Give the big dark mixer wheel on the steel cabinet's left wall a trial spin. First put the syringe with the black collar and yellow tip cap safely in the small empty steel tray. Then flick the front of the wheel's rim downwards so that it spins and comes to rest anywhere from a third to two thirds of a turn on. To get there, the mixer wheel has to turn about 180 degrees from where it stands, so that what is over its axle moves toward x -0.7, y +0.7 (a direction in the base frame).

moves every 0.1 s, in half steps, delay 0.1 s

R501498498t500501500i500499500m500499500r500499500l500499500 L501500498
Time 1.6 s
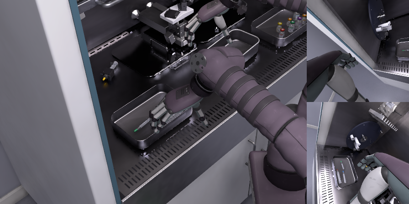C543 R533714546500600500400500505114t515476637i521609641m504609641r487610636l472611618e633678498 L504716454500600500600500496114t515524637i521391641m504391641r487390636l472389618e574672371

R490506505t500511502i500488500m500488500r500488500l501490503
R476516517502504501500t500512502l501489502
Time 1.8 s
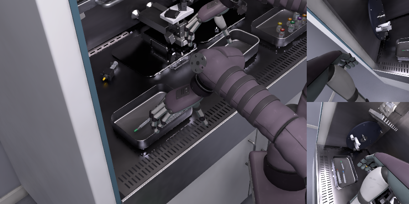C543 R532715546500600500400500505111t515479638i521605641m504606641r487606636l472607620e633678498 L504716454500600500600500496114t515524637i521391641m504391641r487390636l472389618e574672371

R452530533501506503500t500516501i500489500m500488500r500488500l500486501
R430542547503510503500t500514500i500488500m500488500r500488500l500488500
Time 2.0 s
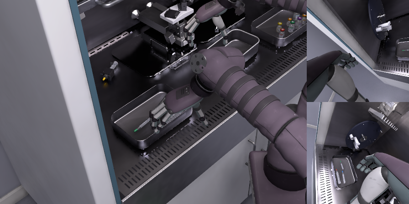C543 R529717548500600500400500506093t515489640i521597641m504597641r487597636l473598621e630677499 L504716454500600500600500496114t515524637i521391641m504391641r487390636l472389618e574672371

R415552556503512503500t500512500i500488500m500488500r500488500l500489500
R406558564505514504500t500505500i500488500m500488500r500489500l500495500
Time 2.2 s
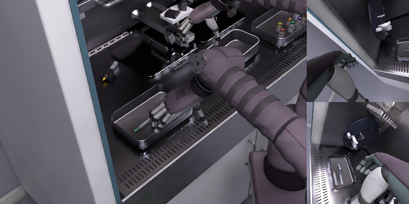C543 R524720551499600501400499509079t515497639i521590641m504590641r488591636l473591621e628676501 L504716454500600500600500496114t515524637i521391641m504391641r487390636l472389618e574672371

R403562567505514504500t500504500i500495500m500495500r500495500l500495500
R402562569504514506500t500501500i500499500m500500499r500497500
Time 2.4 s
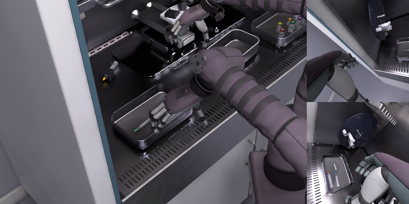C543 R514726558499600502401498513067t515500639i521583641m504583641r488584636l473587621e617673506 L504716454500600500600500496114t515524637i521391641m504391641r487390636l472389618e574672371

R402562569504514506500t500509500i500497499m500499499
R400562569504514506500t500499500i500499500m500499500 L503498499
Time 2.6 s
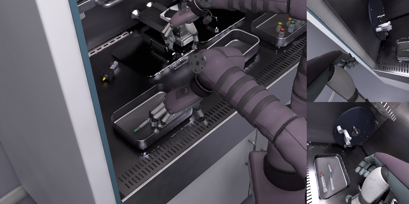C543 R508730563498600503401497516067t515502640i521583641m504584640r488583636l473585621e613673508 L504716454500600500600500496114t515524637i521391641m504391641r487390636l472389618e574672371

R400562569506512506500t500505500i500496499m500497500
R400562569506514506500t500497500i500500501m500499501
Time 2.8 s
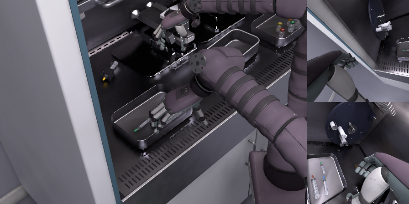C543 R497737570497600504402496521063t515504640i521581640m504582640r488583636l473585621e601673515 L504716454500600500600500496114t515524637i521391641m504391641r487390636l472389618e574672371

R400562569506514506500i500501500
R401562567504514506500
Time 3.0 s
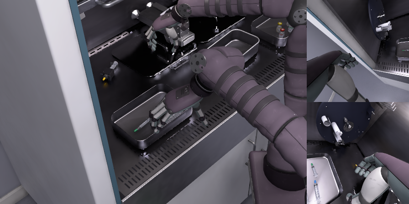C543 R488742576496600506403494525063t515504640i521581641m504582641r488583636l473585621e593674519 L504716454500600500600500496114t515524637i521391641m504391641r487390636l472389618e574672371

R401560567504514506500
R402560569504514506500
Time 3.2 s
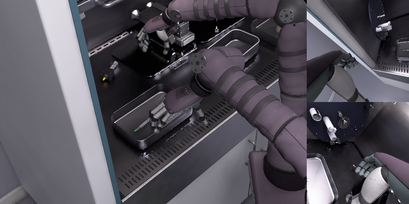C543 R480747582495600507404493528064t515503640i521582640m504582641r488583636l473585621e584676524 L504716454500600500600500496114t515524637i521391641m504391641r487390636l472389618e574672371

R400560569506514506500
R400560569507514504500
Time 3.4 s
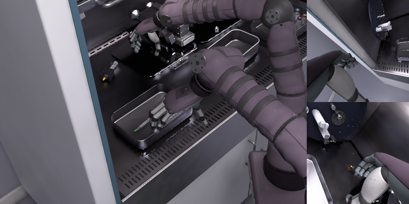C543 R474751587494600508405492531064t515503640i521582640m504582641r488583636l473585621e580678526 L504716454500600500600500496114t515524637i521391641m504391641r487390636l472389618e574672371

R401562567507514504500
R403562567506514506500
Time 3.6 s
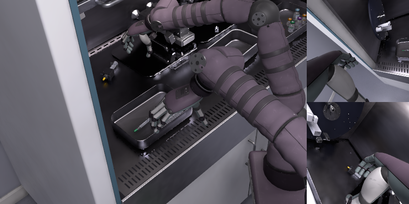C543 R463758594494599510407491536064t515503640i521582640m504582641r488583636l473585621e567685532 L504716454500600500600500496114t515524637i521391641m504391641r487390636l472389618e574672371

R403564567506514506500
R403568565506514506500
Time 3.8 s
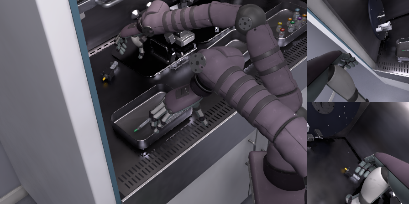C543 R455763600493599511409489539064t515503640i521582640m504582641r488583636l473585621e558691535 L504716454500600500600500496114t515524637i521391641m504391641r487390636l472389618e574672371

R408572563505512504500
R414574558
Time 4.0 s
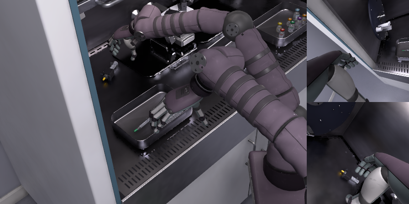C543 R446770605492599512410488542064t515503640i521582640m504582641r488583636l473585621e549698537 L504716454500600500600500496114t515524637i521391641m504391641r487390636l472389618e574672371

R427568552503504503500
R443560540
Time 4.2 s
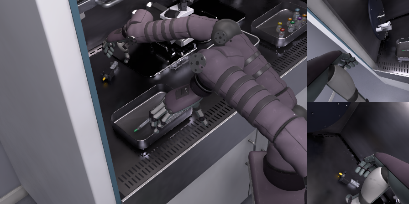C543 R439776610492599513411487544064t515503640i521582640m504582641r488583636l473585621e542707540 L504716454500600500600500496114t515524637i521391641m504391641r487390636l472389618e574672371

R462540528
R481520513
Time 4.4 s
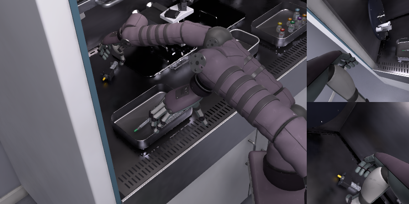C543 R436780612492599513411487544064t515503640i521582640m504582641r488583636l473585621e539711541 L504716454500600500600500496114t515524637i521391641m504391641r487390636l472389618e574672371

hold
hold
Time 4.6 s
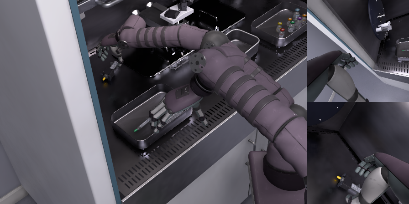C543 R434782614492599513411487544064t515503640i521582640m504582641r488583636l473585621e537716542 L504716454500600500600500496114t515524637i521391641m504391641r487390636l472389618e574672371

hold
hold
hold
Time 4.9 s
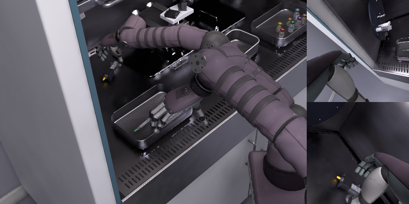C543 R434782614491599514411486544064t515503640i521582640m504582641r488583636l473585621e537716542 L504716454500600500600500496114t515524637i521391641m504391641r487390636l472389618e574672371

hold
R503494497
hold
R503494497
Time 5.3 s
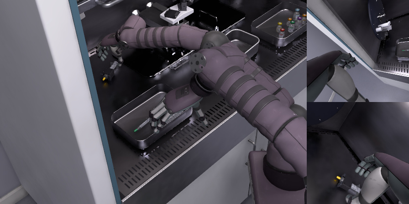C543 R434781614491599514411486544064t515503640i521582640m504582641r488583636l473585621e537716542 L504716454500600500600500496114t515524637i521391641m504391641r487390636l472389618e574672371

hold
R503496497
hold
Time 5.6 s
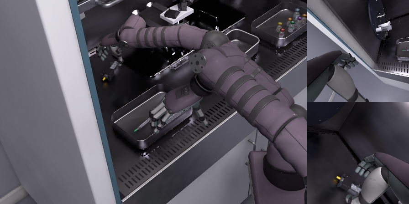C543 R435781614491599514411486544064t515503640i521582640m504582641r488583636l473585621e537716542 L504716454500600500600500496114t515524637i521391641m504391641r487390636l472389618e574672371

hold
R489512507503498499500
R476532515505494497500
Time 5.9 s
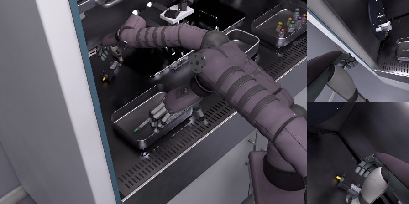C543 R435781614491599514411486544064t515503640i521582640m504582641r488583636l473585621e537715542 L504716454500600500600500496114t515524637i521391641m504391641r487390636l472389618e574672371

R462558526508492496500
R457574528510490495500
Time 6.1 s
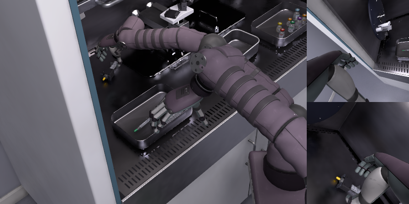C543 R431786616492598516410486541064t515503640i521582640m504582641r488583636l473585621e533723543 L504716454500600500600500496114t515524637i521391641m504391641r487390636l472389618e574672371

R467582523
R483580513
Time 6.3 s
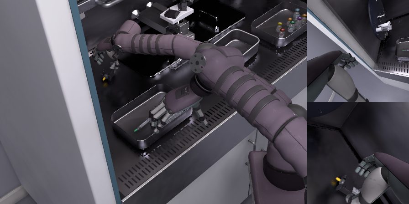C543 R428791618493598518409487539064t515503640i521582640m504582641r488583636l473585621e531729543 L504716454500600500600500496114t515524637i521391641m504391641r487390636l472389618e574672371

R496564507
R500544500
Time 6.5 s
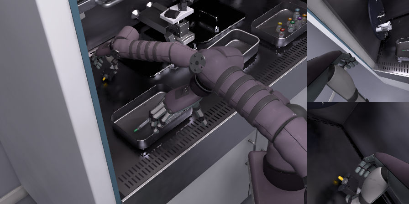C543 R427799620494598518408487538064t515503640i521582640m504582641r488583636l473585621e527740543 L504716454500600500600500496114t515524637i521391641m504391641r487390636l472389618e574672371

R501522498
R501510496
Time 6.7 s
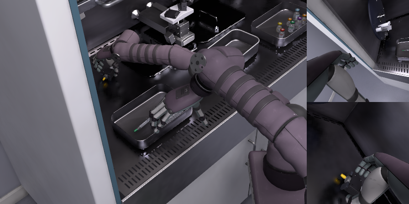C543 R427802620493598519409487538064t515503640i521582640m504582641r488583636l473585621e527741543 L504716454500600500600500496114t515524637i521391641m504391641r487390636l472389618e574672371

hold
hold
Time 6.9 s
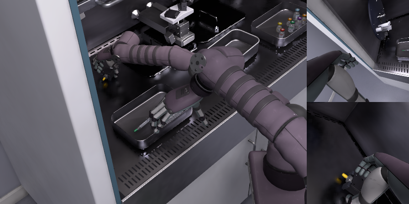C543 R427803620493598519409487538064t515503640i521582640m504582641r488583636l473585621e526742543 L504716454500600500600500496114t515524637i521391641m504391641r487390636l472389618e574672371

hold
Rt500512500i500488500m500488500r500488500l500489500
hold
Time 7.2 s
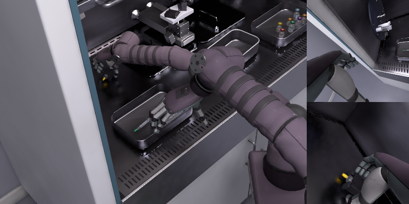C543 R427803620493598519409487538059t515505640i521579640m504579641r487580636l473582621e526742543 L504716454500600500600500496114t515524637i521391641m504391641r487390636l472389618e574672371

Ri500488500m500487500r500488500l500489500
Rt500504500i500495500m500494500
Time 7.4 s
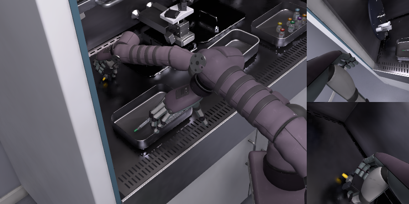C543 R427803620493598519409487538043t515513640i521571640m504571641r488572636l473574621e526742543 L504716454500600500600500496114t515524637i521391641m504391641r487390636l472389618e574672371

Rt500497500i500499500m500499499r500495500l500495500
Rt500500499i500498500m500499499r500496500l500495500
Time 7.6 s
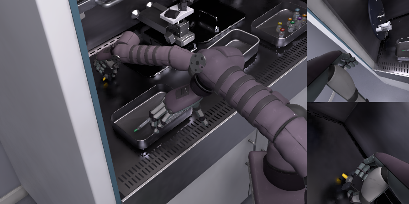C543 R427803620493598519409486538040t515513640i521568641m504568641r487568636l473571621e526742543 L504716454500600500600500496114t515524637i521391641m504391641r487390636l472389618e574672371

Rt500509498i500494498m500497498r500498499
Rt501515498i499491497m500495498r500497499
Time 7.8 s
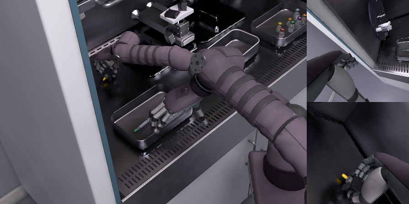C543 R427803620493598519409487538041t515512639i521567640m504568640r487567636l473568621e526742543 L504716454500600500600500496114t515524637i521391641m504391641r487390636l472389618e574672371

Rr500496499
Rt501518498i499488498m500491499r500497499l500495500
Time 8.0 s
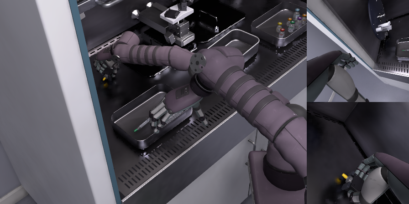C543 R427803620493598519409487538038t516513639i521566640m504566640r487566636l473567621e526742543 L504716454500600500600500496114t515524637i521391641m504391641r487390636l472389618e574672371

hold
Rr501497499l500496500
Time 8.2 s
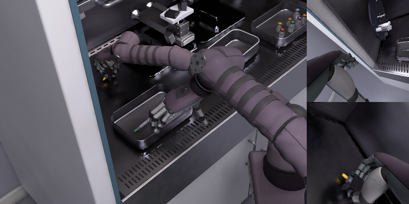C543 R427802620493598519409487538037t516513639i520565641m504565641r487565636l473563621e526742543 L504716454500600500600500496114t515524637i521391641m504391641r487390636l472389618e574672371

Rt500517497i500490497m500494498r501498500
Rt499514498i500492497
Rt499511499i500493498m500495499r500499500
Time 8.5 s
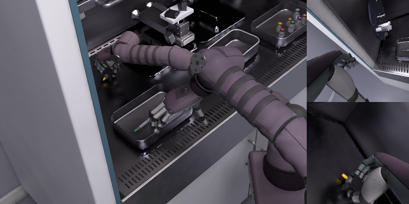C543 R427802620493598519409487538037t516513639i521565641m504565641r488565636l473561621e526742543 L504716454500600500600500496114t515524637i521391641m504391641r487390636l472389618e574672371

Rt499509499i500494499m501496499
R505490497t499508499i500495499
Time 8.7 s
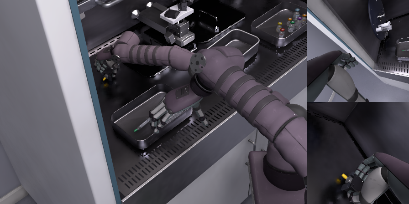C543 R427802620493598519409487538038t516512640i521565640m504565641r488565636l473561621e526742543 L504716454500600500600500496114t515524637i521391641m504391641r487390636l472389618e574672371

R508474494
R511448491t499508499i500496499
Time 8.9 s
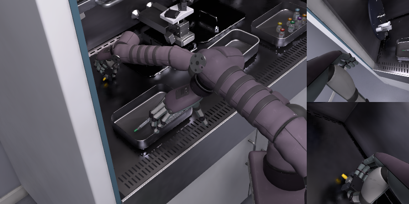C543 R427802620493598519409487538038t516512640i521565641m504565641r487565636l473561621e526741543 L504716454500600500600500496114t515524637i521391641m504391641r487390636l472389618e574672371

R515416486t499508499m500497499
R524394483502502501500
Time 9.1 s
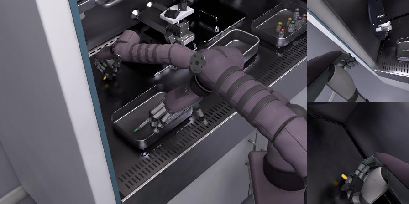C543 R427800619493598519409487538038t515511640i521565641m504565641r487565636l473561621e528738543 L504716454500600500600500496114t515524637i521391641m504391641r487390636l472389618e574672371

R541380484500508500500
R564386485500512500500t500508499
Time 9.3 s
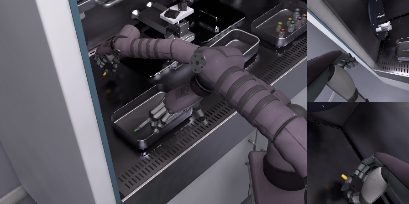C543 R429789618493598519409486538039t515511639i521565641m504565641r487565636l473561621e531726542 L504716454500600500600500496114t515524637i521391641m504391641r487390636l472389618e574672371

R592406490500518500500
R618438494500520500500e581370476
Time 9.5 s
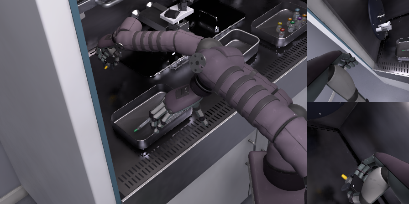C543 R433782617494598519410486541039t515511639i521565641m504565641r487565636l473561621e534720541 L504716454500600500600500496114t515524637i521391641m504391641r487390636l472389618e574672371

R635468499500520500500t500509499
R642488502498520499500m500496499
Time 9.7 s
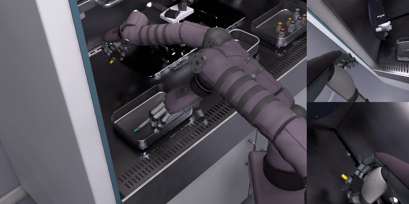C543 R441775616495598520412486546039t515511639i521565641m504565641r487565636l473561621e540708539 L504716454500600500600500496114t515524637i521391641m504391641r487390636l472389618e574672371

R644498504498520499500
R644500504499520497500
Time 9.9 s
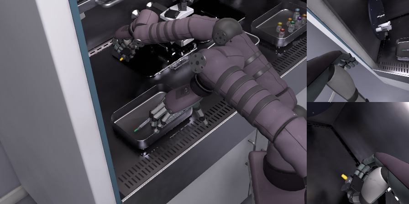C543 R456774617496598520416485552038t515511639i521565641m504564641r487565636l473561621e550696535 L504716454500600500600500496114t515524637i521391641m504391641r487390636l472389618e574672371

R644500504501520498500
R644500504501520498500
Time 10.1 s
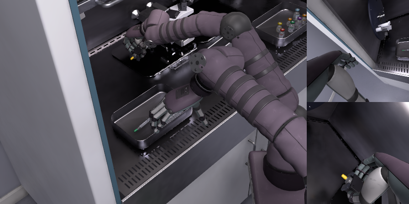C543 R465774618497598520418486556038t515511639i521565641m504564641r487565636l473561621e553693533 L504716454500600500600500496114t515524637i521391641m504391641r487390636l472389618e574672371

R644502504498522499500
R641502506498522499500
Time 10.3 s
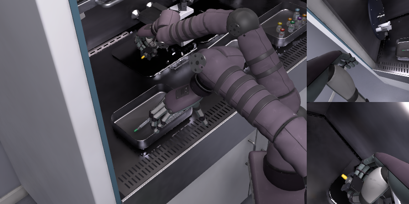C543 R480775618498598521422486561038t515511639i521565641m504564641r487565636l473561621e560686528 L504716454500600500600500496114t515524637i521391641m504391641r487390636l472389618e574672371

R642502508498520499500
R641500512501520498500
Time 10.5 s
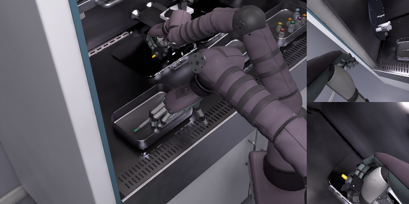C543 R489775619499598520426486565038t515511639i521565641m504564641r487565636l473561621e562684526 L504716454500600500600500496114t515524637i521391641m504391641r487390636l472389618e574672371

R643500519501520498500
R641500526500522500500
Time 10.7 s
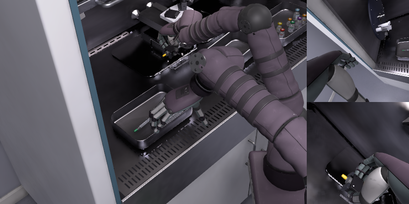C543 R503775620501598520430486570038t515511639i521565641m504564641r487565636l473561621e566680522 L504716454500600500600500496114t515524637i521391641m504391641r487390636l472389618e574672371

R641500533500522500500
R640500537500520500500
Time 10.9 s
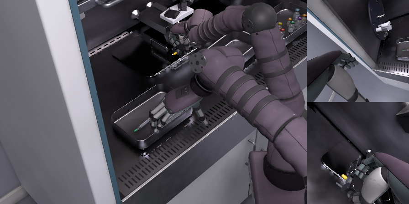C543 R512775622502598520434486573038t515511639i521565641m504564641r487565636l473561621e568679521 L504716454500600500600500496114t515524637i521391641m504391641r487390636l472389618e574672371

R637500538501520498500
R636500540501520498500t501508500r500500501
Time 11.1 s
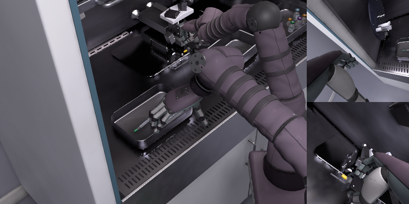C543 R524776625503598520438486577038t515511639i521565641m504564641r487565636l473561621e571678521 L504716454500600500600500496114t515524637i521391641m504391641r487390636l472389618e574672371

R637500538498520499500
R635500537498520499500
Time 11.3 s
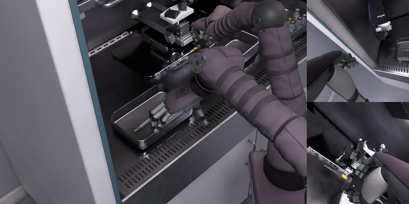C543 R538776630504598520444486582039t516511640i521565641m504564641r487565637l473561621e577677523 L504716454500600500600500496114t515524637i521391641m504391641r487390636l472389618e574672371

R631500536500520500500t500508499m500496498r500497499
R617500534501516498500
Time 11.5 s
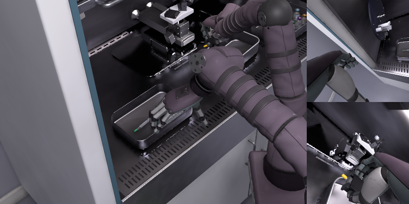C543 R546776632505598519448486584039t516511640i521565641m504564641r487565637l473561621e580677524 L504716454500600500600500496114t515524637i521391641m504391641r487390636l472389618e574672371

R598500528t500507499
R569498520501506498500t499509499
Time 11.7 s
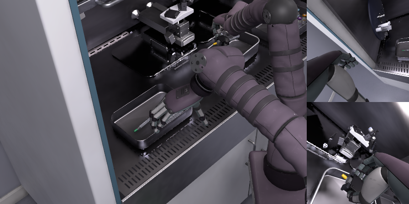C543 R557776635506598519452486587038t516511640i521564641m504564641r487564636l473561621e583677525 L504716454500600500600500496114t515524637i521391641m504391641r487390636l472389618e574672371

R541496511t499510499i500496499
Rt499511499
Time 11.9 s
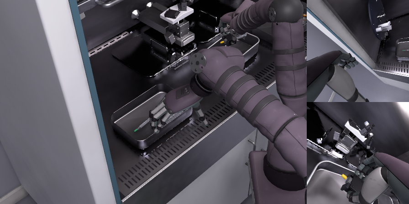C543 R564777637507598519454487588039t516511640i521564641m504564640r487564636l473561621e588678527 L504716454500600500600500496114t515524637i521391641m504391641r487390636l472389618e574672371

hold
Rt500510499
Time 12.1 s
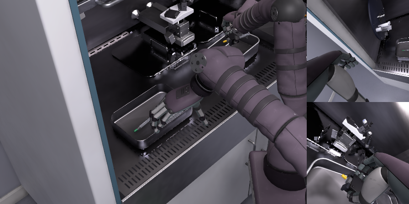C543 R566776638508598519454487588038t516511640i521564641m504564640r487564636l473561621e589678527 L504716454500600500600500496114t515524637i521391641m504391641r487390636l472389618e574672371

hold
hold
R501496496
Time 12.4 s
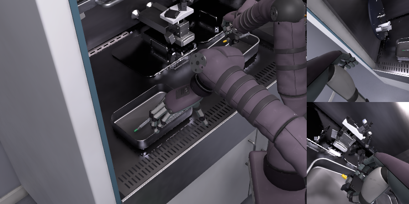C543 R566777638508598519454487588038t516511640i521564641m504564640r487564636l473561621e588678527 L504716454500600500600500496114t515524637i521391641m504391641r487390636l472389618e574672371

R501508496
R499532496
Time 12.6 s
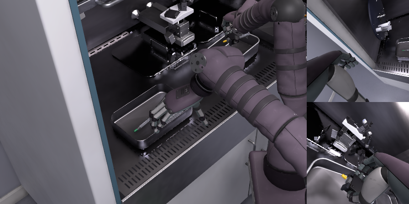C543 R566776638508598519454487588038t516511640i521564641m504564640r487564636l473561621e588678527 L504716454500600500600500496114t515524637i521391641m504391641r487390636l472389618e574672371

R499562496e426520520
R499588496t499509499e397536532
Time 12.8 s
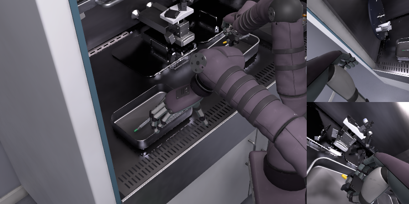C543 R565781638508598519455487588038t516511640i521564641m504564640r487564636l473561621e584679529 L505716454500600500600500496114t515524637i521391641m504391641r487390636l472389618e574672371

R501598496e388548540
R501594496e397554540
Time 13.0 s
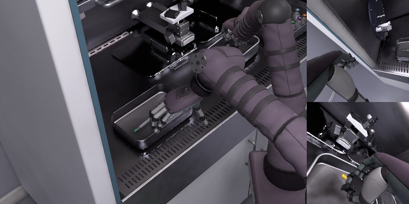C543 R565787638508598519454487588038t516511640i521564641m504564640r487564636l473561621e579680530 L504716454500600500600500496114t515524637i521391641m504391641r487390636l472389618e574672371

R503576499501500503500e419550535
R503556497e443540526
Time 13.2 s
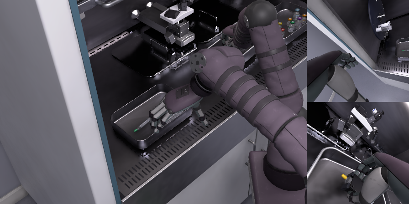C543 R565795638508598519454487588038t516511640i521564641m504564640r487564636l473561621e570685533 L504716454500600500600500496114t515524637i521391641m504391641r487390636l472389618e574672371

R503534497
R503516497
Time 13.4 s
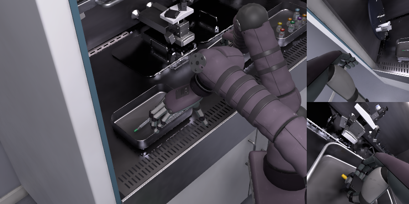C543 R565800638507598519454486588038t516511640i521564641m504564640r487564636l473561621e564688536 L504716454500600500600500496114t515524637i521391641m504391641r487390636l472389618e574672371

hold
hold
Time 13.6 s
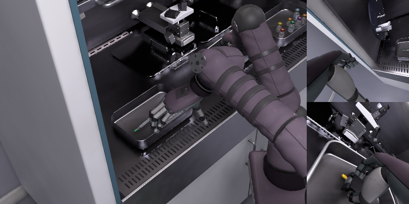C543 R565801638507598519454486588038t516511640i521564641m504564640r487564636l473561621e562690537 L504716454500600500600500496114t515524637i521391641m504391641r487390636l472389618e574672371

hold
R501500498t499505499i500498499m500498499r500499500
Rt500499500i500499500m500499500r500499500
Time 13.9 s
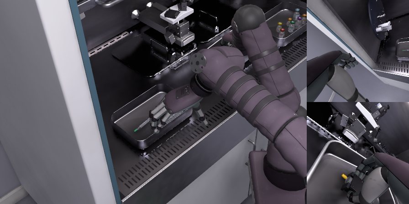C543 R565801638507598519454486588038t516511640i521564641m504564640r487564636l473561621e562690537 L504716454500600500600500496114t515524637i521391641m504391641r487390636l472389618e574672371

Rt500498500i500502500m500502500r500502500l500502500
Rt500496500i500504500m500504500r500504500l500505500
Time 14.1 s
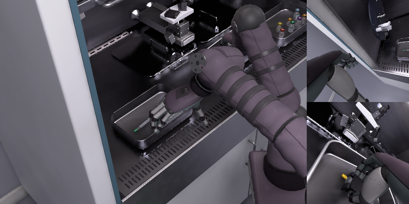C543 R565801638507598519454486588040t516510640i521565641m504565641r487564637l473561621e562690537 L504716454500600500600500496114t515524637i521391641m504391641r487390636l472389618e574672371

Rt500491500i500514500m500513500r500515499l501511500
Rt499490500i500516500m500516500l500518500
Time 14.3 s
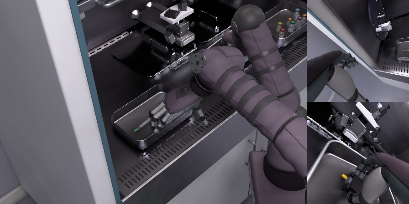C543 R565802638507598519454486588046t516507640i521568641m504568641r487567637l473565621e562690537 L504716454500600500600500496114t515524637i521391641m504391641r487390636l472389618e574672371

Rt499496500i500511500m500511500r500512499
Rl499511499
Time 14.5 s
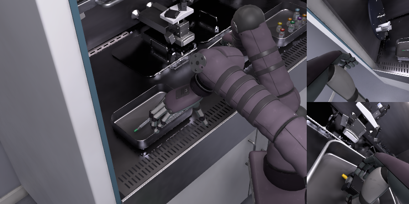C543 R565802638507598519454486588065t515500640i521580641m504579641r487579636l473577621e562690537 L504716454500600500600500496114t515524637i521391641m504391641r487390636l472389618e574672371

Rt500502500 Lt506497501i500497499m500499500
R503498499t500501500l500503500 Lt534476504i501485495m500489500r500496500
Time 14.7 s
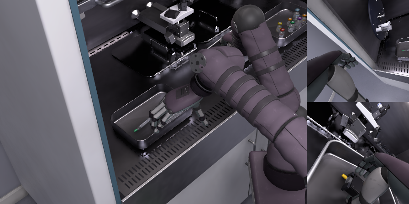C543 R565802638507598519454486588066t515501640i521582641m504581641r487582636l473582621e562690537 L504716454500600500600500496114t515524637i521391641m504391641r487390636l472389618e574672371

Rt500501500 Lt564439492i504466484m500470496r499486497l498494497
Lt562406468i505464480m500457489r497472492l494490493
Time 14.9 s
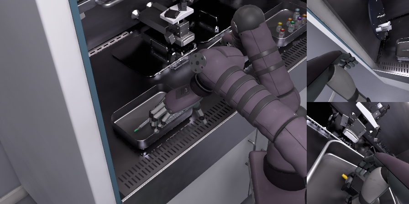C543 R565802638507598519454486588065t515502640i521582641m504581641r487582636l473585621e562690537 L504716454500600500600500496114t539510641i522380637m504383641r487387636l472389618e574672371

Lt521394448i504471479m500459482r495462482l490482486
Lt481418454i502485487r496472484l490481483
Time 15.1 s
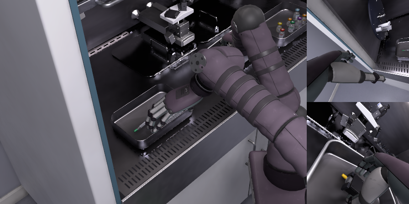C543 R565802638507598519454486588064t515502640i521582641m504581641r487582636l473585621e562690537 L504716454500600500600500496079t589445619i525353622m504350633r485366630l468383615e574672371

Li501492491m500488489r498483487l493487487
Lt483486493i501498498m500497496
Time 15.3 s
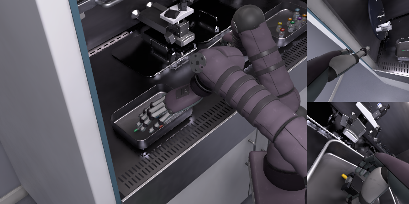C543 R565802638507598519454486588064t515503640i521582641m504581641r487582636l473585621e562690537 L504716454500600500600500496036t574390586i527343613m504336623r482347618l461371604e574672371

Lt496504507i501509509m500530519r500509508l499500500
Lt493513515i503519517m501600519r504568525l502527515
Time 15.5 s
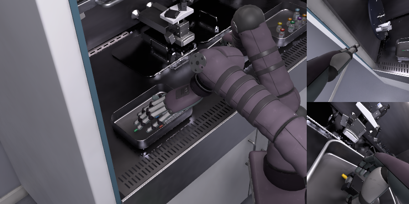C543 R565802638507598519454486588064t515503640i521582641m504581641r487582636l473585621e562690537 L504716454500600500600500496030t564383584i527342612m504335621r482343615l460370603e574672371

Lt484520518i503530523m501629468r508620492l511580508
Lt473521513i502524515m501591424r508607439l518596465
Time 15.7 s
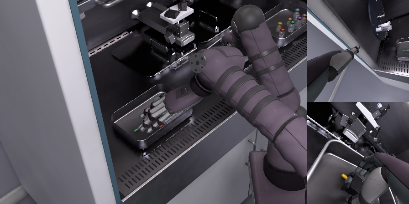C543 R565802638507598519454486588064t515503640i521582641m504581641r487582636l473585621e562690537 L504716454500600500600500496009t561389592i528352622m504378644r483367631l460377610e574672371

Li500515508r505552429l514562438
Lt489507502i499511505l507516449
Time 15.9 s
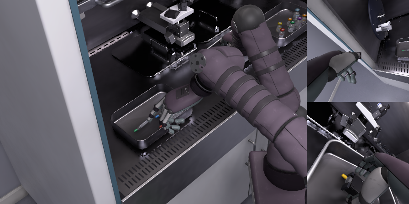C543 R565802638507598519454486588064t515503640i521582641m504581641r487582636l473585621e562690537 L504716454500600500600500496000t545403604i530372636m505468595r490465606l471454608e574672371

Lt498503501m500499494
Lt500502501r500500497l501499495
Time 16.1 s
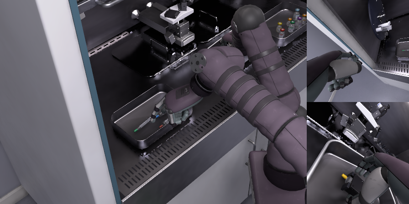C543 R565802638507598519454486588064t515503640i521582641m504581641r487582636l473585621e562690537 L504716454500600500600500496000t534410605i530380639m505469569r491472567l478470559e574672371

R501486498 L494498506503500505500t500501500i500501500r500500497
R501468498 L480500523506498513500
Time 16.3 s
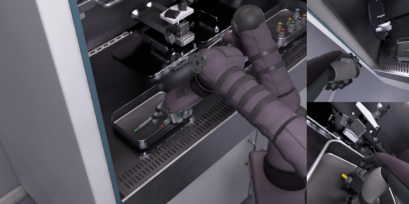C543 R565802638507598519454486588064t515503640i521582641m504581641r487582636l473585621e562690537 L504716454500600500600500496000t535411606i529383640m505469567r491472566l479470557e574672371

R501440498 L461500544512498523500r500500497
R503414499 L442502561515498530500r500499498
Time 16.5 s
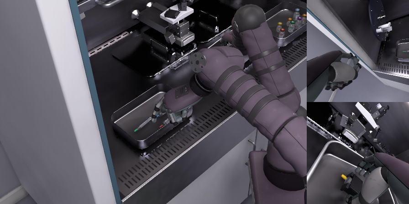C543 R565800638507598519454486588064t515503640i521582641m504581641r487582636l473585621e563689536 L503716455498600501600502496000t535411606i529383640m505469567r491472564l479470557e573672371

R503400499 L433500571520498536500r500499498
R503396499 L431500570519496538500r500499499
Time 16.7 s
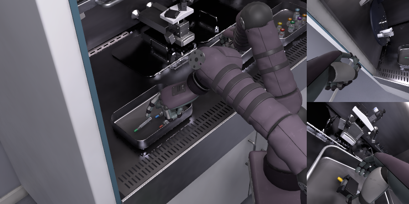C543 R565794638507598519454486588064t515503640i521582641m504581641r487582636l473585621e569685534 L498716460490599505599510497000t535411605i529382640m505469567r491472562l479470557e570672373

R503400497 L435500565520496536500r500499499
R503418499 L445500554515496530500
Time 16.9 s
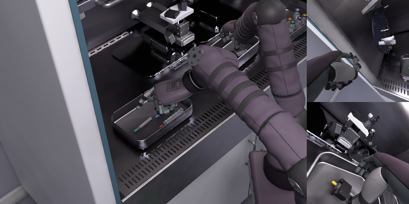C543 R565785638507598519454486588064t515503640i521582641m504581641r487582636l473585621e578680530 L491716467480597510598520499000t535411605i529382640m505469567r491471562l479470557e566673376

R503442497e556486482 L456500538513498525500
R504462495e523492488 L467500529508498520500
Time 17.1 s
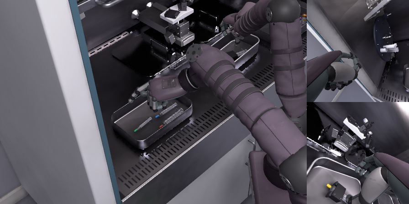C543 R565776638507598519454486588064t515503640i521582641m504581641r487582636l473585621e589677527 L485716473469594515595531501000t535411605i529382640m505469567r491471561l479470557e562674380

R500468494e506494489 L471500524507500517500
R498468493e497494489 L472500522508500515500
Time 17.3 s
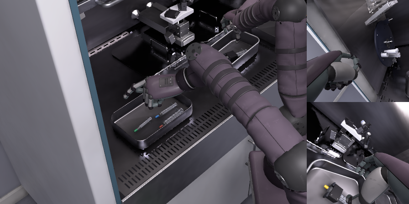C543 R566774638507598519455486588064t515503640i521582641m504581641r487582636l473585621e590677527 L482716475465592517594535502000t535411605i529382640m505469567r491470561l479470557e561674380

R499466496 L472500522508498515500
R501462496 L463502530511498518500
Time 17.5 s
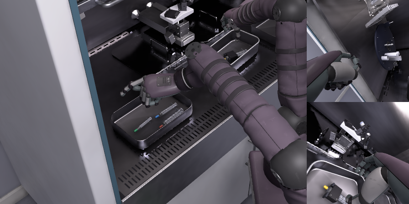C543 R566771638507598519454486588064t515503640i521582641m504581641r487582636l473585621e590676525 L479716478460590519592540503000t535411605i529382640m505469567r491470561l479470557e559674382

R501456496 L443502547514496528500
R499458496 L423504563519496538500
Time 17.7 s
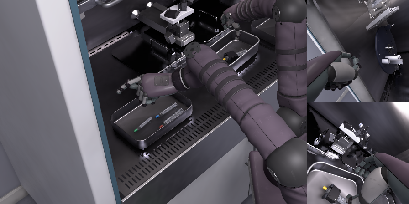C543 R566769638507598519454486588064t515503640i521582641m504581641r487582636l473585621e589676525 L476716480457588520590543505000t535411605i529382640m505469567r491470561l479470557e558674384

R499470497 L411506574522496543500
L407506579523496545500
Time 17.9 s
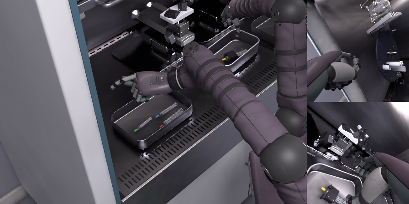C543 R565766638507598519454486588064t515503640i521582641m504581641r487582636l473585621e588676523 L470716485449583524586551508000t535411605i529382640m505469567r491470561l479470557e554676388

L405506579523496545500
L405506579525496548500
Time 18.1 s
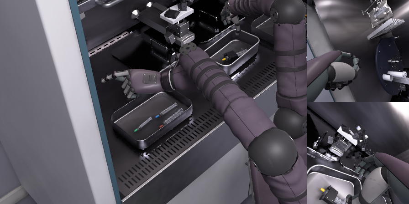C543 R565764638507598519454486588064t515503640i521582641m504581641r487582636l473585621e587675523 L459716493437572529577562513000t535411605i529382640m505469567r491470561l479470557e547679398

L403506578525496548500
L403506580525496548500
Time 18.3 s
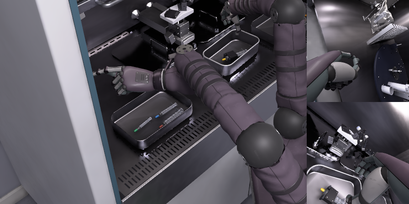C543 R565764638507598519454486588064t515503640i521582641m504581641r487582636l473585621e587675523 L450717500428561532568571519000t535411605i529382640m505469567r491470561l479470557e542683406

L403506580525496548500
L403508578522496543500
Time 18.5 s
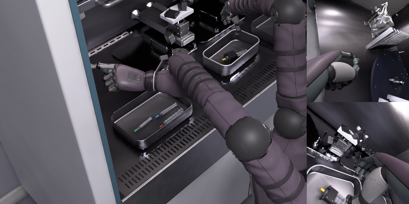C543 R565764638507598519454486588064t515503640i521582641m504581641r487582636l473585621e587675523 L444716506422552535561576523000t535411605i529382640m505469567r491470561l479470557e540686411

L408506576519496538500
L416504565514496528500
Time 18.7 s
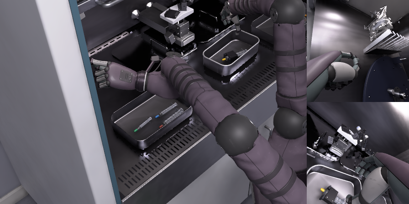C543 R565764638507598519454486588064t515503640i521582641m504581641r487582636l473585621e587675522 L435717513416540537551581528000t535411605i529382640m505469567r491470561l479470557e535693420

L432502554509498518500
L451500535
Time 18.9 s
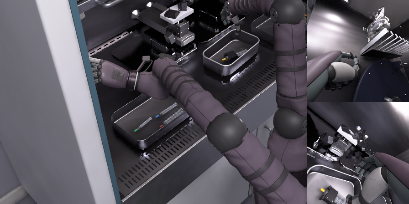C543 R565764638507598519454486588064t515503640i521582641m504581641r487582636l473585621e587675522 L426717520412529537542584533000t535411605i529382640m505469567r491470561l479470557e531705432

L474498517
hold
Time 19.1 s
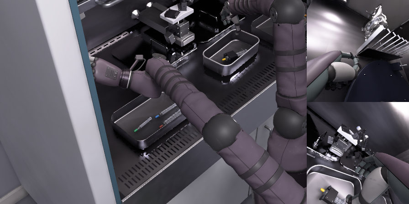C543 R565764638507598519454486588064t515503640i521582641m504581641r487582636l473585621e587675522 L422717523411527537541585534000t535411605i529382640m505469567r491470561l479470557e530708435

hold
hold
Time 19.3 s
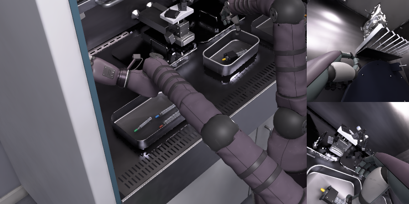C543 R565764638507598519454486588064t515503640i521582641m504581641r487582636l473585621e587675522 L421717524411527537540585534000t535411605i529382640m505469567r491470561l479470557e530709436

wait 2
L504496495
R504498495
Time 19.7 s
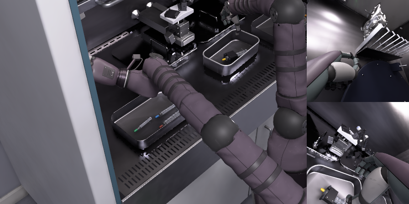C543 R565764638507598519454486588064t515503640i521582641m504581641r487582636l473585621e587675522 L421717524411527538540585534000t535411605i529382640m505469567r491470561l479470557e530710436

L504494493
L504496495
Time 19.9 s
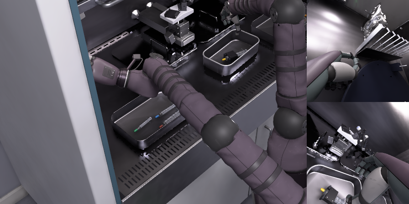C543 R565764638507598519454486588064t515503640i521582641m504581641r487582636l473585621e587675522 L421717524411527538540585534000t535411605i529382640m505469567r491470561l479470557e530709436

hold
hold
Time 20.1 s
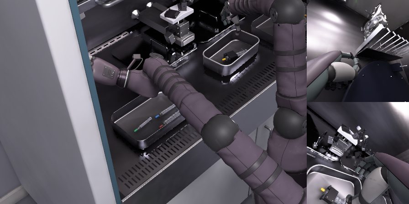C543 R565764638507598519454486588064t515503640i521582641m504581641r487582636l473585621e587675522 L421716524411527538540585534000t535411605i529382640m505469567r491470561l479470557e530709436

L487494513e489528513
L474490527501502503500e484552529
L461490538e483576545
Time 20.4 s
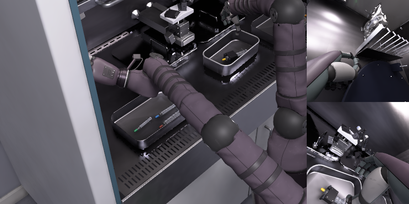C543 R565764638507598519454486588064t515503640i521582641m504581641r487582636l473585621e587675522 L420716525411527538540585534000t535411605i529382640m505469567r491470561l479470557e529712437

L457488541e496588559
L458494539499502502500e508598574
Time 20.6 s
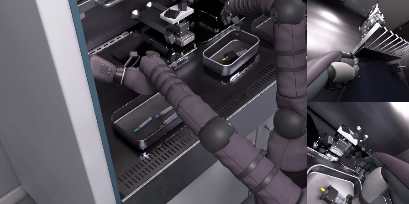C543 R565764638507598519454486588064t515503640i521582641m504581641r487582636l473585621e587675522 L417715528411526538540585534000t535411605i529382640m505469567r491470561l479470557e528715439

L465534529
L480580517
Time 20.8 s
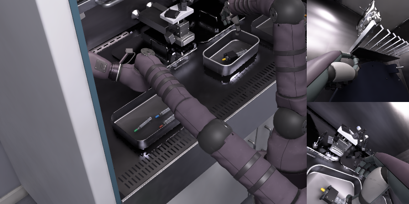C543 R565764638507598519454486588064t515503640i521582641m504581641r487582636l473585621e587675522 L414715532411526538540585534000t535411605i529382640m505469567r491470561l479470557e528723445

L503594497502498501500
L521586475502494501500e487482475
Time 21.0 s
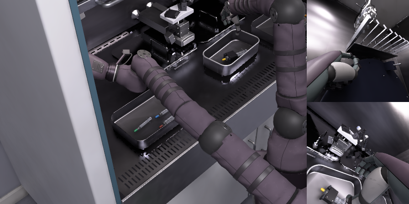C543 R566764638507598519454486588064t515503640i521582641m504581641r487582636l473585621e587675522 L412721534411526538539586533000t535411605i531374637m505469567r491470561l479470556e528730449

L534574459501492498500e493450464
L544576449499490496500i494521510e499442464
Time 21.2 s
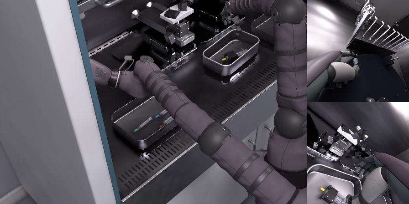C543 R566764638507598519454486588064t515503640i521582641m504581641r487582636l473585621e587675522 L413725533410524537538586535000t535411605i535365631m505469567r491470561l479470556e527729447

L560608437499484491500i493521511e500452468
L572648427499478489500i492527512
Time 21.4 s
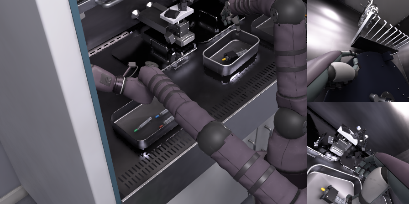C543 R565764637507598519454486588064t515503640i521582641m504581641r487582636l473585621e587675522 L418731527409523534535586536000t535411605i535364631m505469567r491470561l479470557e527721443

L568692432497476482500i491526513
L554718450494478473500i491533514
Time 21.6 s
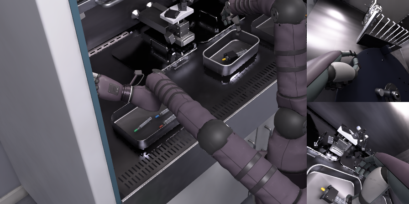C543 R566764637507598519454486588064t515503640i521582641m504581641r487582636l473585621e587675522 L422738523407523530534586538000t535411605i535363630m505469567r491470561l479470557e527720442

L523728486489482456500i493535514
L503720509487488443500i494539515
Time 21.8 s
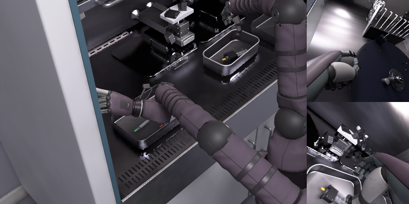C543 R566764637507598519454486588064t515503640i521582641m504581641r487582636l473585621e587675522 L430758516406527522534585541000t535411605i528363630m505469567r491470561l479470557e526726444

L516674484489494450500i497542515
L547606446i508532512e486468466
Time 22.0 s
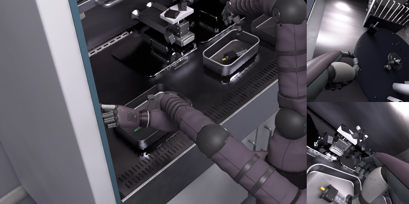C543 R566764637506598519454486588064t515503640i521582641m504581641r487582636l473585621e587675522 L431772516408535516538582542000t535411605i518367632m505469567r491470561l479470557e526730446

L563504423493506481500i510524506
L563414422497506495500i505494499
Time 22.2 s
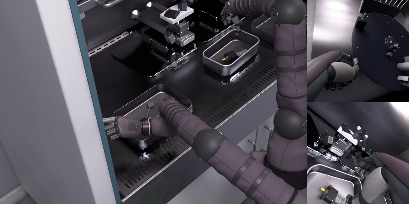C543 R565765638507598519454486588064t515503640i521582641m504581641r487582636l473585621e587676522 L433786514412545515547578540000t535411605i523399644m505469567r491470561l479470557e524732446

L541360446499506502500i504486497
L520342471501506504500i503484496
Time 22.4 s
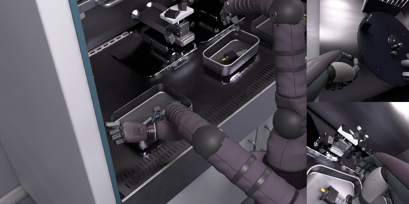C543 R565764638507598519454486588064t515503640i521582641m504581641r487582636l473585621e587676522 L440779507413547517549578539000t535412606i527398645m505469567r491470561l479470557e526716437

L499338491502508507500i502489497
L486338506503510509500i501494498
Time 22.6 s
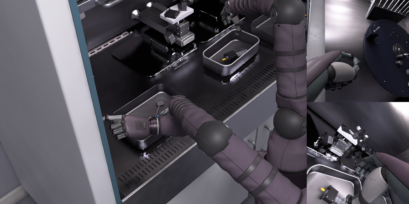C543 R565764638507598519454486588064t515503640i521582641m504581641r487582636l473585621e587676522 L441769505413546518549578538000t535411606i529388642m505469567r491470561l479470557e527712434

L472342521503512511500
L460346531504512514500
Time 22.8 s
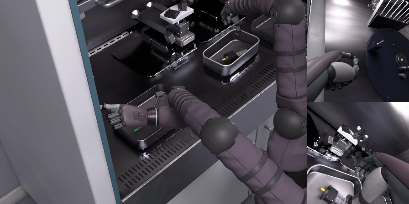C543 R565764638507598519454486588064t515503640i521582641m504581641r487582636l473585621e587676522 L440755505412544521548579537000t535411606i530383641m505469567r491470561l479470557e529705430

L448356544505514516500
L436364555507516519500
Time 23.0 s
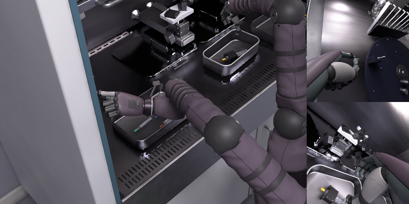C543 R565764638507598519454486588064t515503640i521582641m504581641r487582636l473585621e587676522 L436739509412539525546581536000t535411606i530382640m505469567r491470561l479470557e532701428

L423380570506518521500
L419398575506518521500
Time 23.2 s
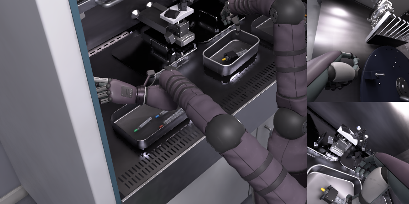C543 R565764638507598519454486588064t515503640i521582641m504581641r487582636l473585621e587676522 L432731513411536528544582536000t535411606i530382640m505469567r491470561l479470557e532702429

L440434556505514516500
L470466528
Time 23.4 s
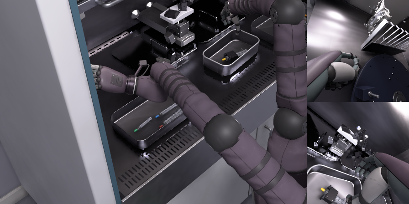C543 R565764638507598519454486588064t515503640i521582641m504581641r487582636l473585621e587676522 L423719521411529534541584535000t535411606i530382640m505469567r491470561l479470557e530709435

hold
L501496498
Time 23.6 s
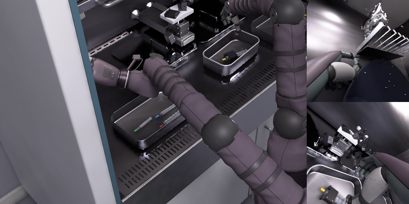C543 R565764638507598519454486588064t515503640i521582641m504581641r487582636l473585621e587676522 L420717523411527536540585534000t535411606i530382640m505469567r491470561l479470557e530710436

hold
hold
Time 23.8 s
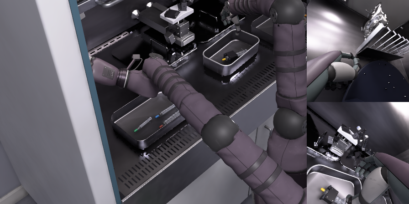C543 R565764638507598519454486588064t515503640i521582641m504581641r487582636l473585621e587676522 L420717523411526537539585534000t535411606i530382640m505469567r491470561l479470557e530710436

hold
hold
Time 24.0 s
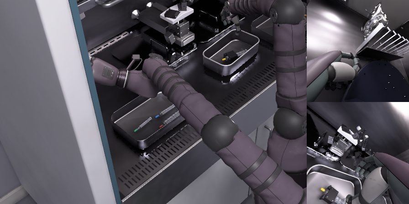C543 R565764638507598519454486588064t515503640i521582641m504581641r487582636l473585621e587676522 L420717524411526537539585534000t535411606i530382640m505469567r491470561l479470557e530710436

L489494513e489528513
L476490530502502501500e484552529
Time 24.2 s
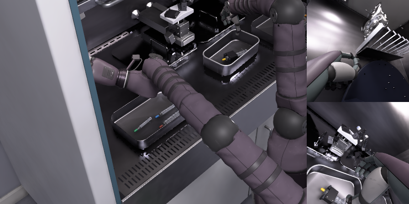C543 R565764638507598519454486588064t515503640i521582641m504581641r487582636l473585621e587676522 L420717524411526537539585534000t535411606i530382640m505469567r491470561l479470557e529711437

L462486540e485576546
L459486543501504503500e495588561
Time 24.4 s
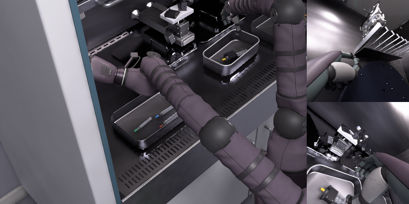C543 R565764638507598519454486588064t515503640i521582641m504581641r487582636l473585621e587675522 L417716528411526538540585535000t535411606i530382640m505469567r491470561l479470557e528716440

L461498538499504502500e508594572
L468544528e508590559
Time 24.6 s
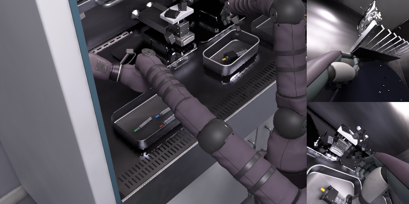C543 R565764638507598519454486588064t515503640i521582641m504581641r487582636l473585621e587675522 L413715532411526538540585534000t535411606i530382640m505469567r491470561l479470557e528724445

L484584516e500568538
L508592494501498503500e489516496
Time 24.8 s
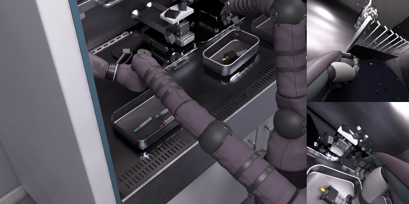C543 R565764638507598519454486588064t515503640i521582641m504581641r487582636l473585621e587675522 L412720534411526539540585534000t535411606i531377638m505469567r491470561l479470556e528730449

L524582470502494501500i499505502e486472470
L538572455501492498500i496512506e492444460
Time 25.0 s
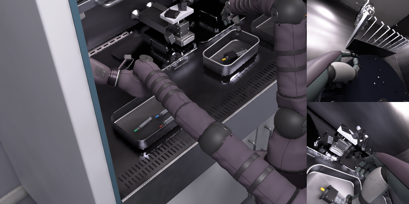C543 R566764638507598519454486588064t515503640i521582641m504581641r487582636l473585621e587675522 L413724533411524538538586534000t535411606i534366632m505469567r491470561l479470556e528730449

L547582446500488494500i493522510e497446463
L563616434499480491500i492525512
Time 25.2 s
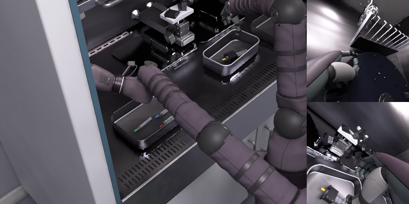C543 R565764637507598519454486588064t515503640i521582641m504581641r487582636l473585621e587675522 L417730528409523535536586536000t535411606i536364631m505469567r491470561l479470557e527723444

L572658427497476489500i491528512
L567700435495476482500i490530513
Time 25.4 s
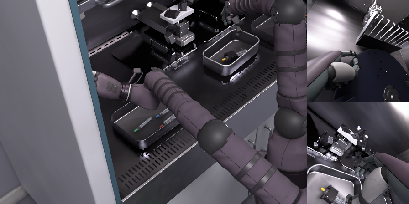C543 R566764637507598519454486588064t515503640i521582641m504581641r487582636l473585621e587675522 L421736524408523530534586538000t535411606i535364631m505469567r491470561l479470557e527721443

L547722458493480470500i491532513
L517730493488484452500i494531513
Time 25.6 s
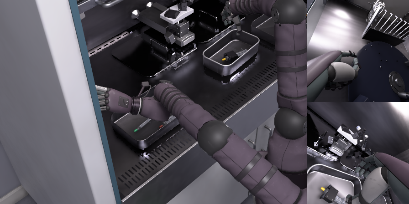C543 R566764637507598519454486588064t515503640i521582641m504581641r487582636l473585621e587675522 L429756517406526522533585541000t535411606i529364631m505469567r491470561l479470557e526723443

L504716506487488443500i496537514
L523664476i498537515
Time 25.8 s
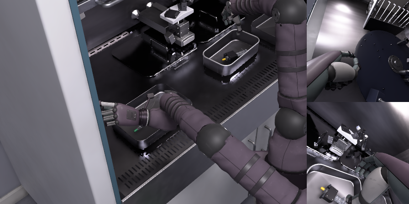C543 R566764637506598519454486588064t515503640i521582641m504581641r487582636l473585621e587675522 L432769516407532517537583542000t535411606i521363630m505469567r491470561l479470557e526727445

R494498498 L556594438i508533512e488454460
L582502415i508524505
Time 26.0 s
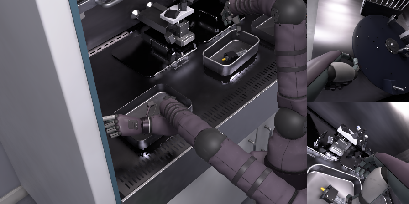C543 R565765638507598519454486588064t515503640i521582641m504581641r487582636l473585621e587676522 L434786514412545515547578540000t535411606i523397644m505469567r491470561l479470557e524731445

L592430410i505494499
L589392426i504485497
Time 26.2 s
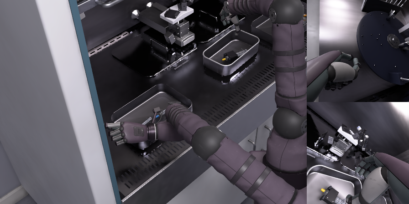C543 R565764638507598519454486588064t515503640i521582641m504581641r487582636l473585621e587675522 L442782506413548516550578539000t535412606i526401645m505469567r491470561l479470557e525720439

R503498497 L581384444499500497500i503484496
R503498497 L567398461i502490497
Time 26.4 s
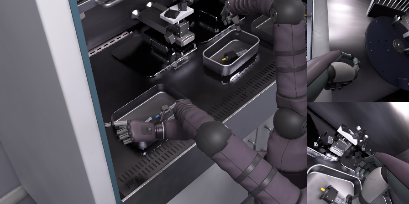C543 R565764638507598519454486588064t515503640i521582641m504581641r487582636l473585621e587675522 L449773501414548516551577539000t535411606i529387642m505469567r491470561l479470557e527710434

R501498498 L550420474
L530452486
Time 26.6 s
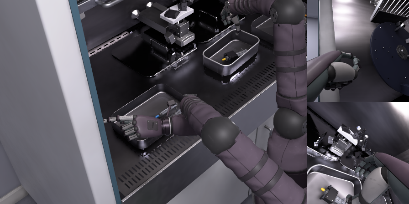C543 R565764638507598519454486588064t515503640i521582641m504581641r487582636l473585621e587675522 L453767499414548516551577538000t535411606i529383641m505469567r491470561l479470557e529706431

hold
R503498497
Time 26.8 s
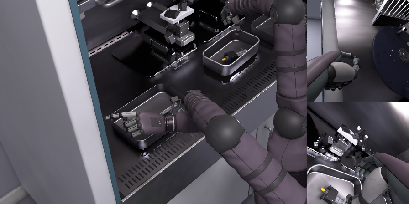C543 R565764638507598519454486588064t515503640i521582641m504581641r487582636l473585621e587676522 L455763498414549516551577538000t535411606i530382641m505469567r491470561l479470557e531702429

hold
hold
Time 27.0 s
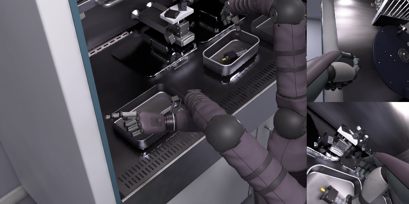C543 R565764638507598519454486588064t515503640i521582641m504581641r487582636l473585621e587676522 L455763498414549516551577538000t535411606i530382641m505469567r491470561l479470557e531702429

hold
L503498497
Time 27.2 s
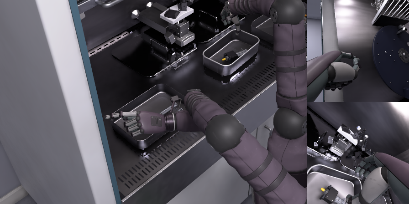C543 R565764638507598519454486588064t515503640i521582641m504581641r487582636l473585621e587675522 L455763498414549516551577538000t535411606i530382641m505469567r491470561l479470557e532702429

hold
hold
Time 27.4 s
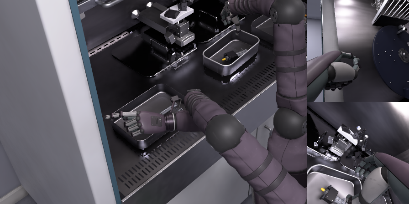C543 R565764638507598519454486588064t515503640i521582641m504581641r487582636l473585621e587675522 L455763498414549516551577538000t535411606i530382641m505469567r491470561l479470557e532702429

hold
hold
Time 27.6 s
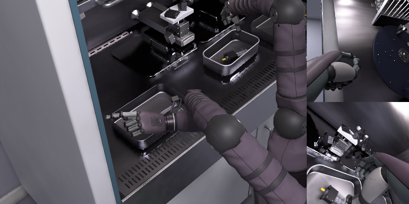C543 R565764638507598519454486588064t515503640i521582641m504581641r487582636l473585621e587675522 L455763498414549516551577538000t535411606i530382641m505469567r491470561l479470557e532702429

done
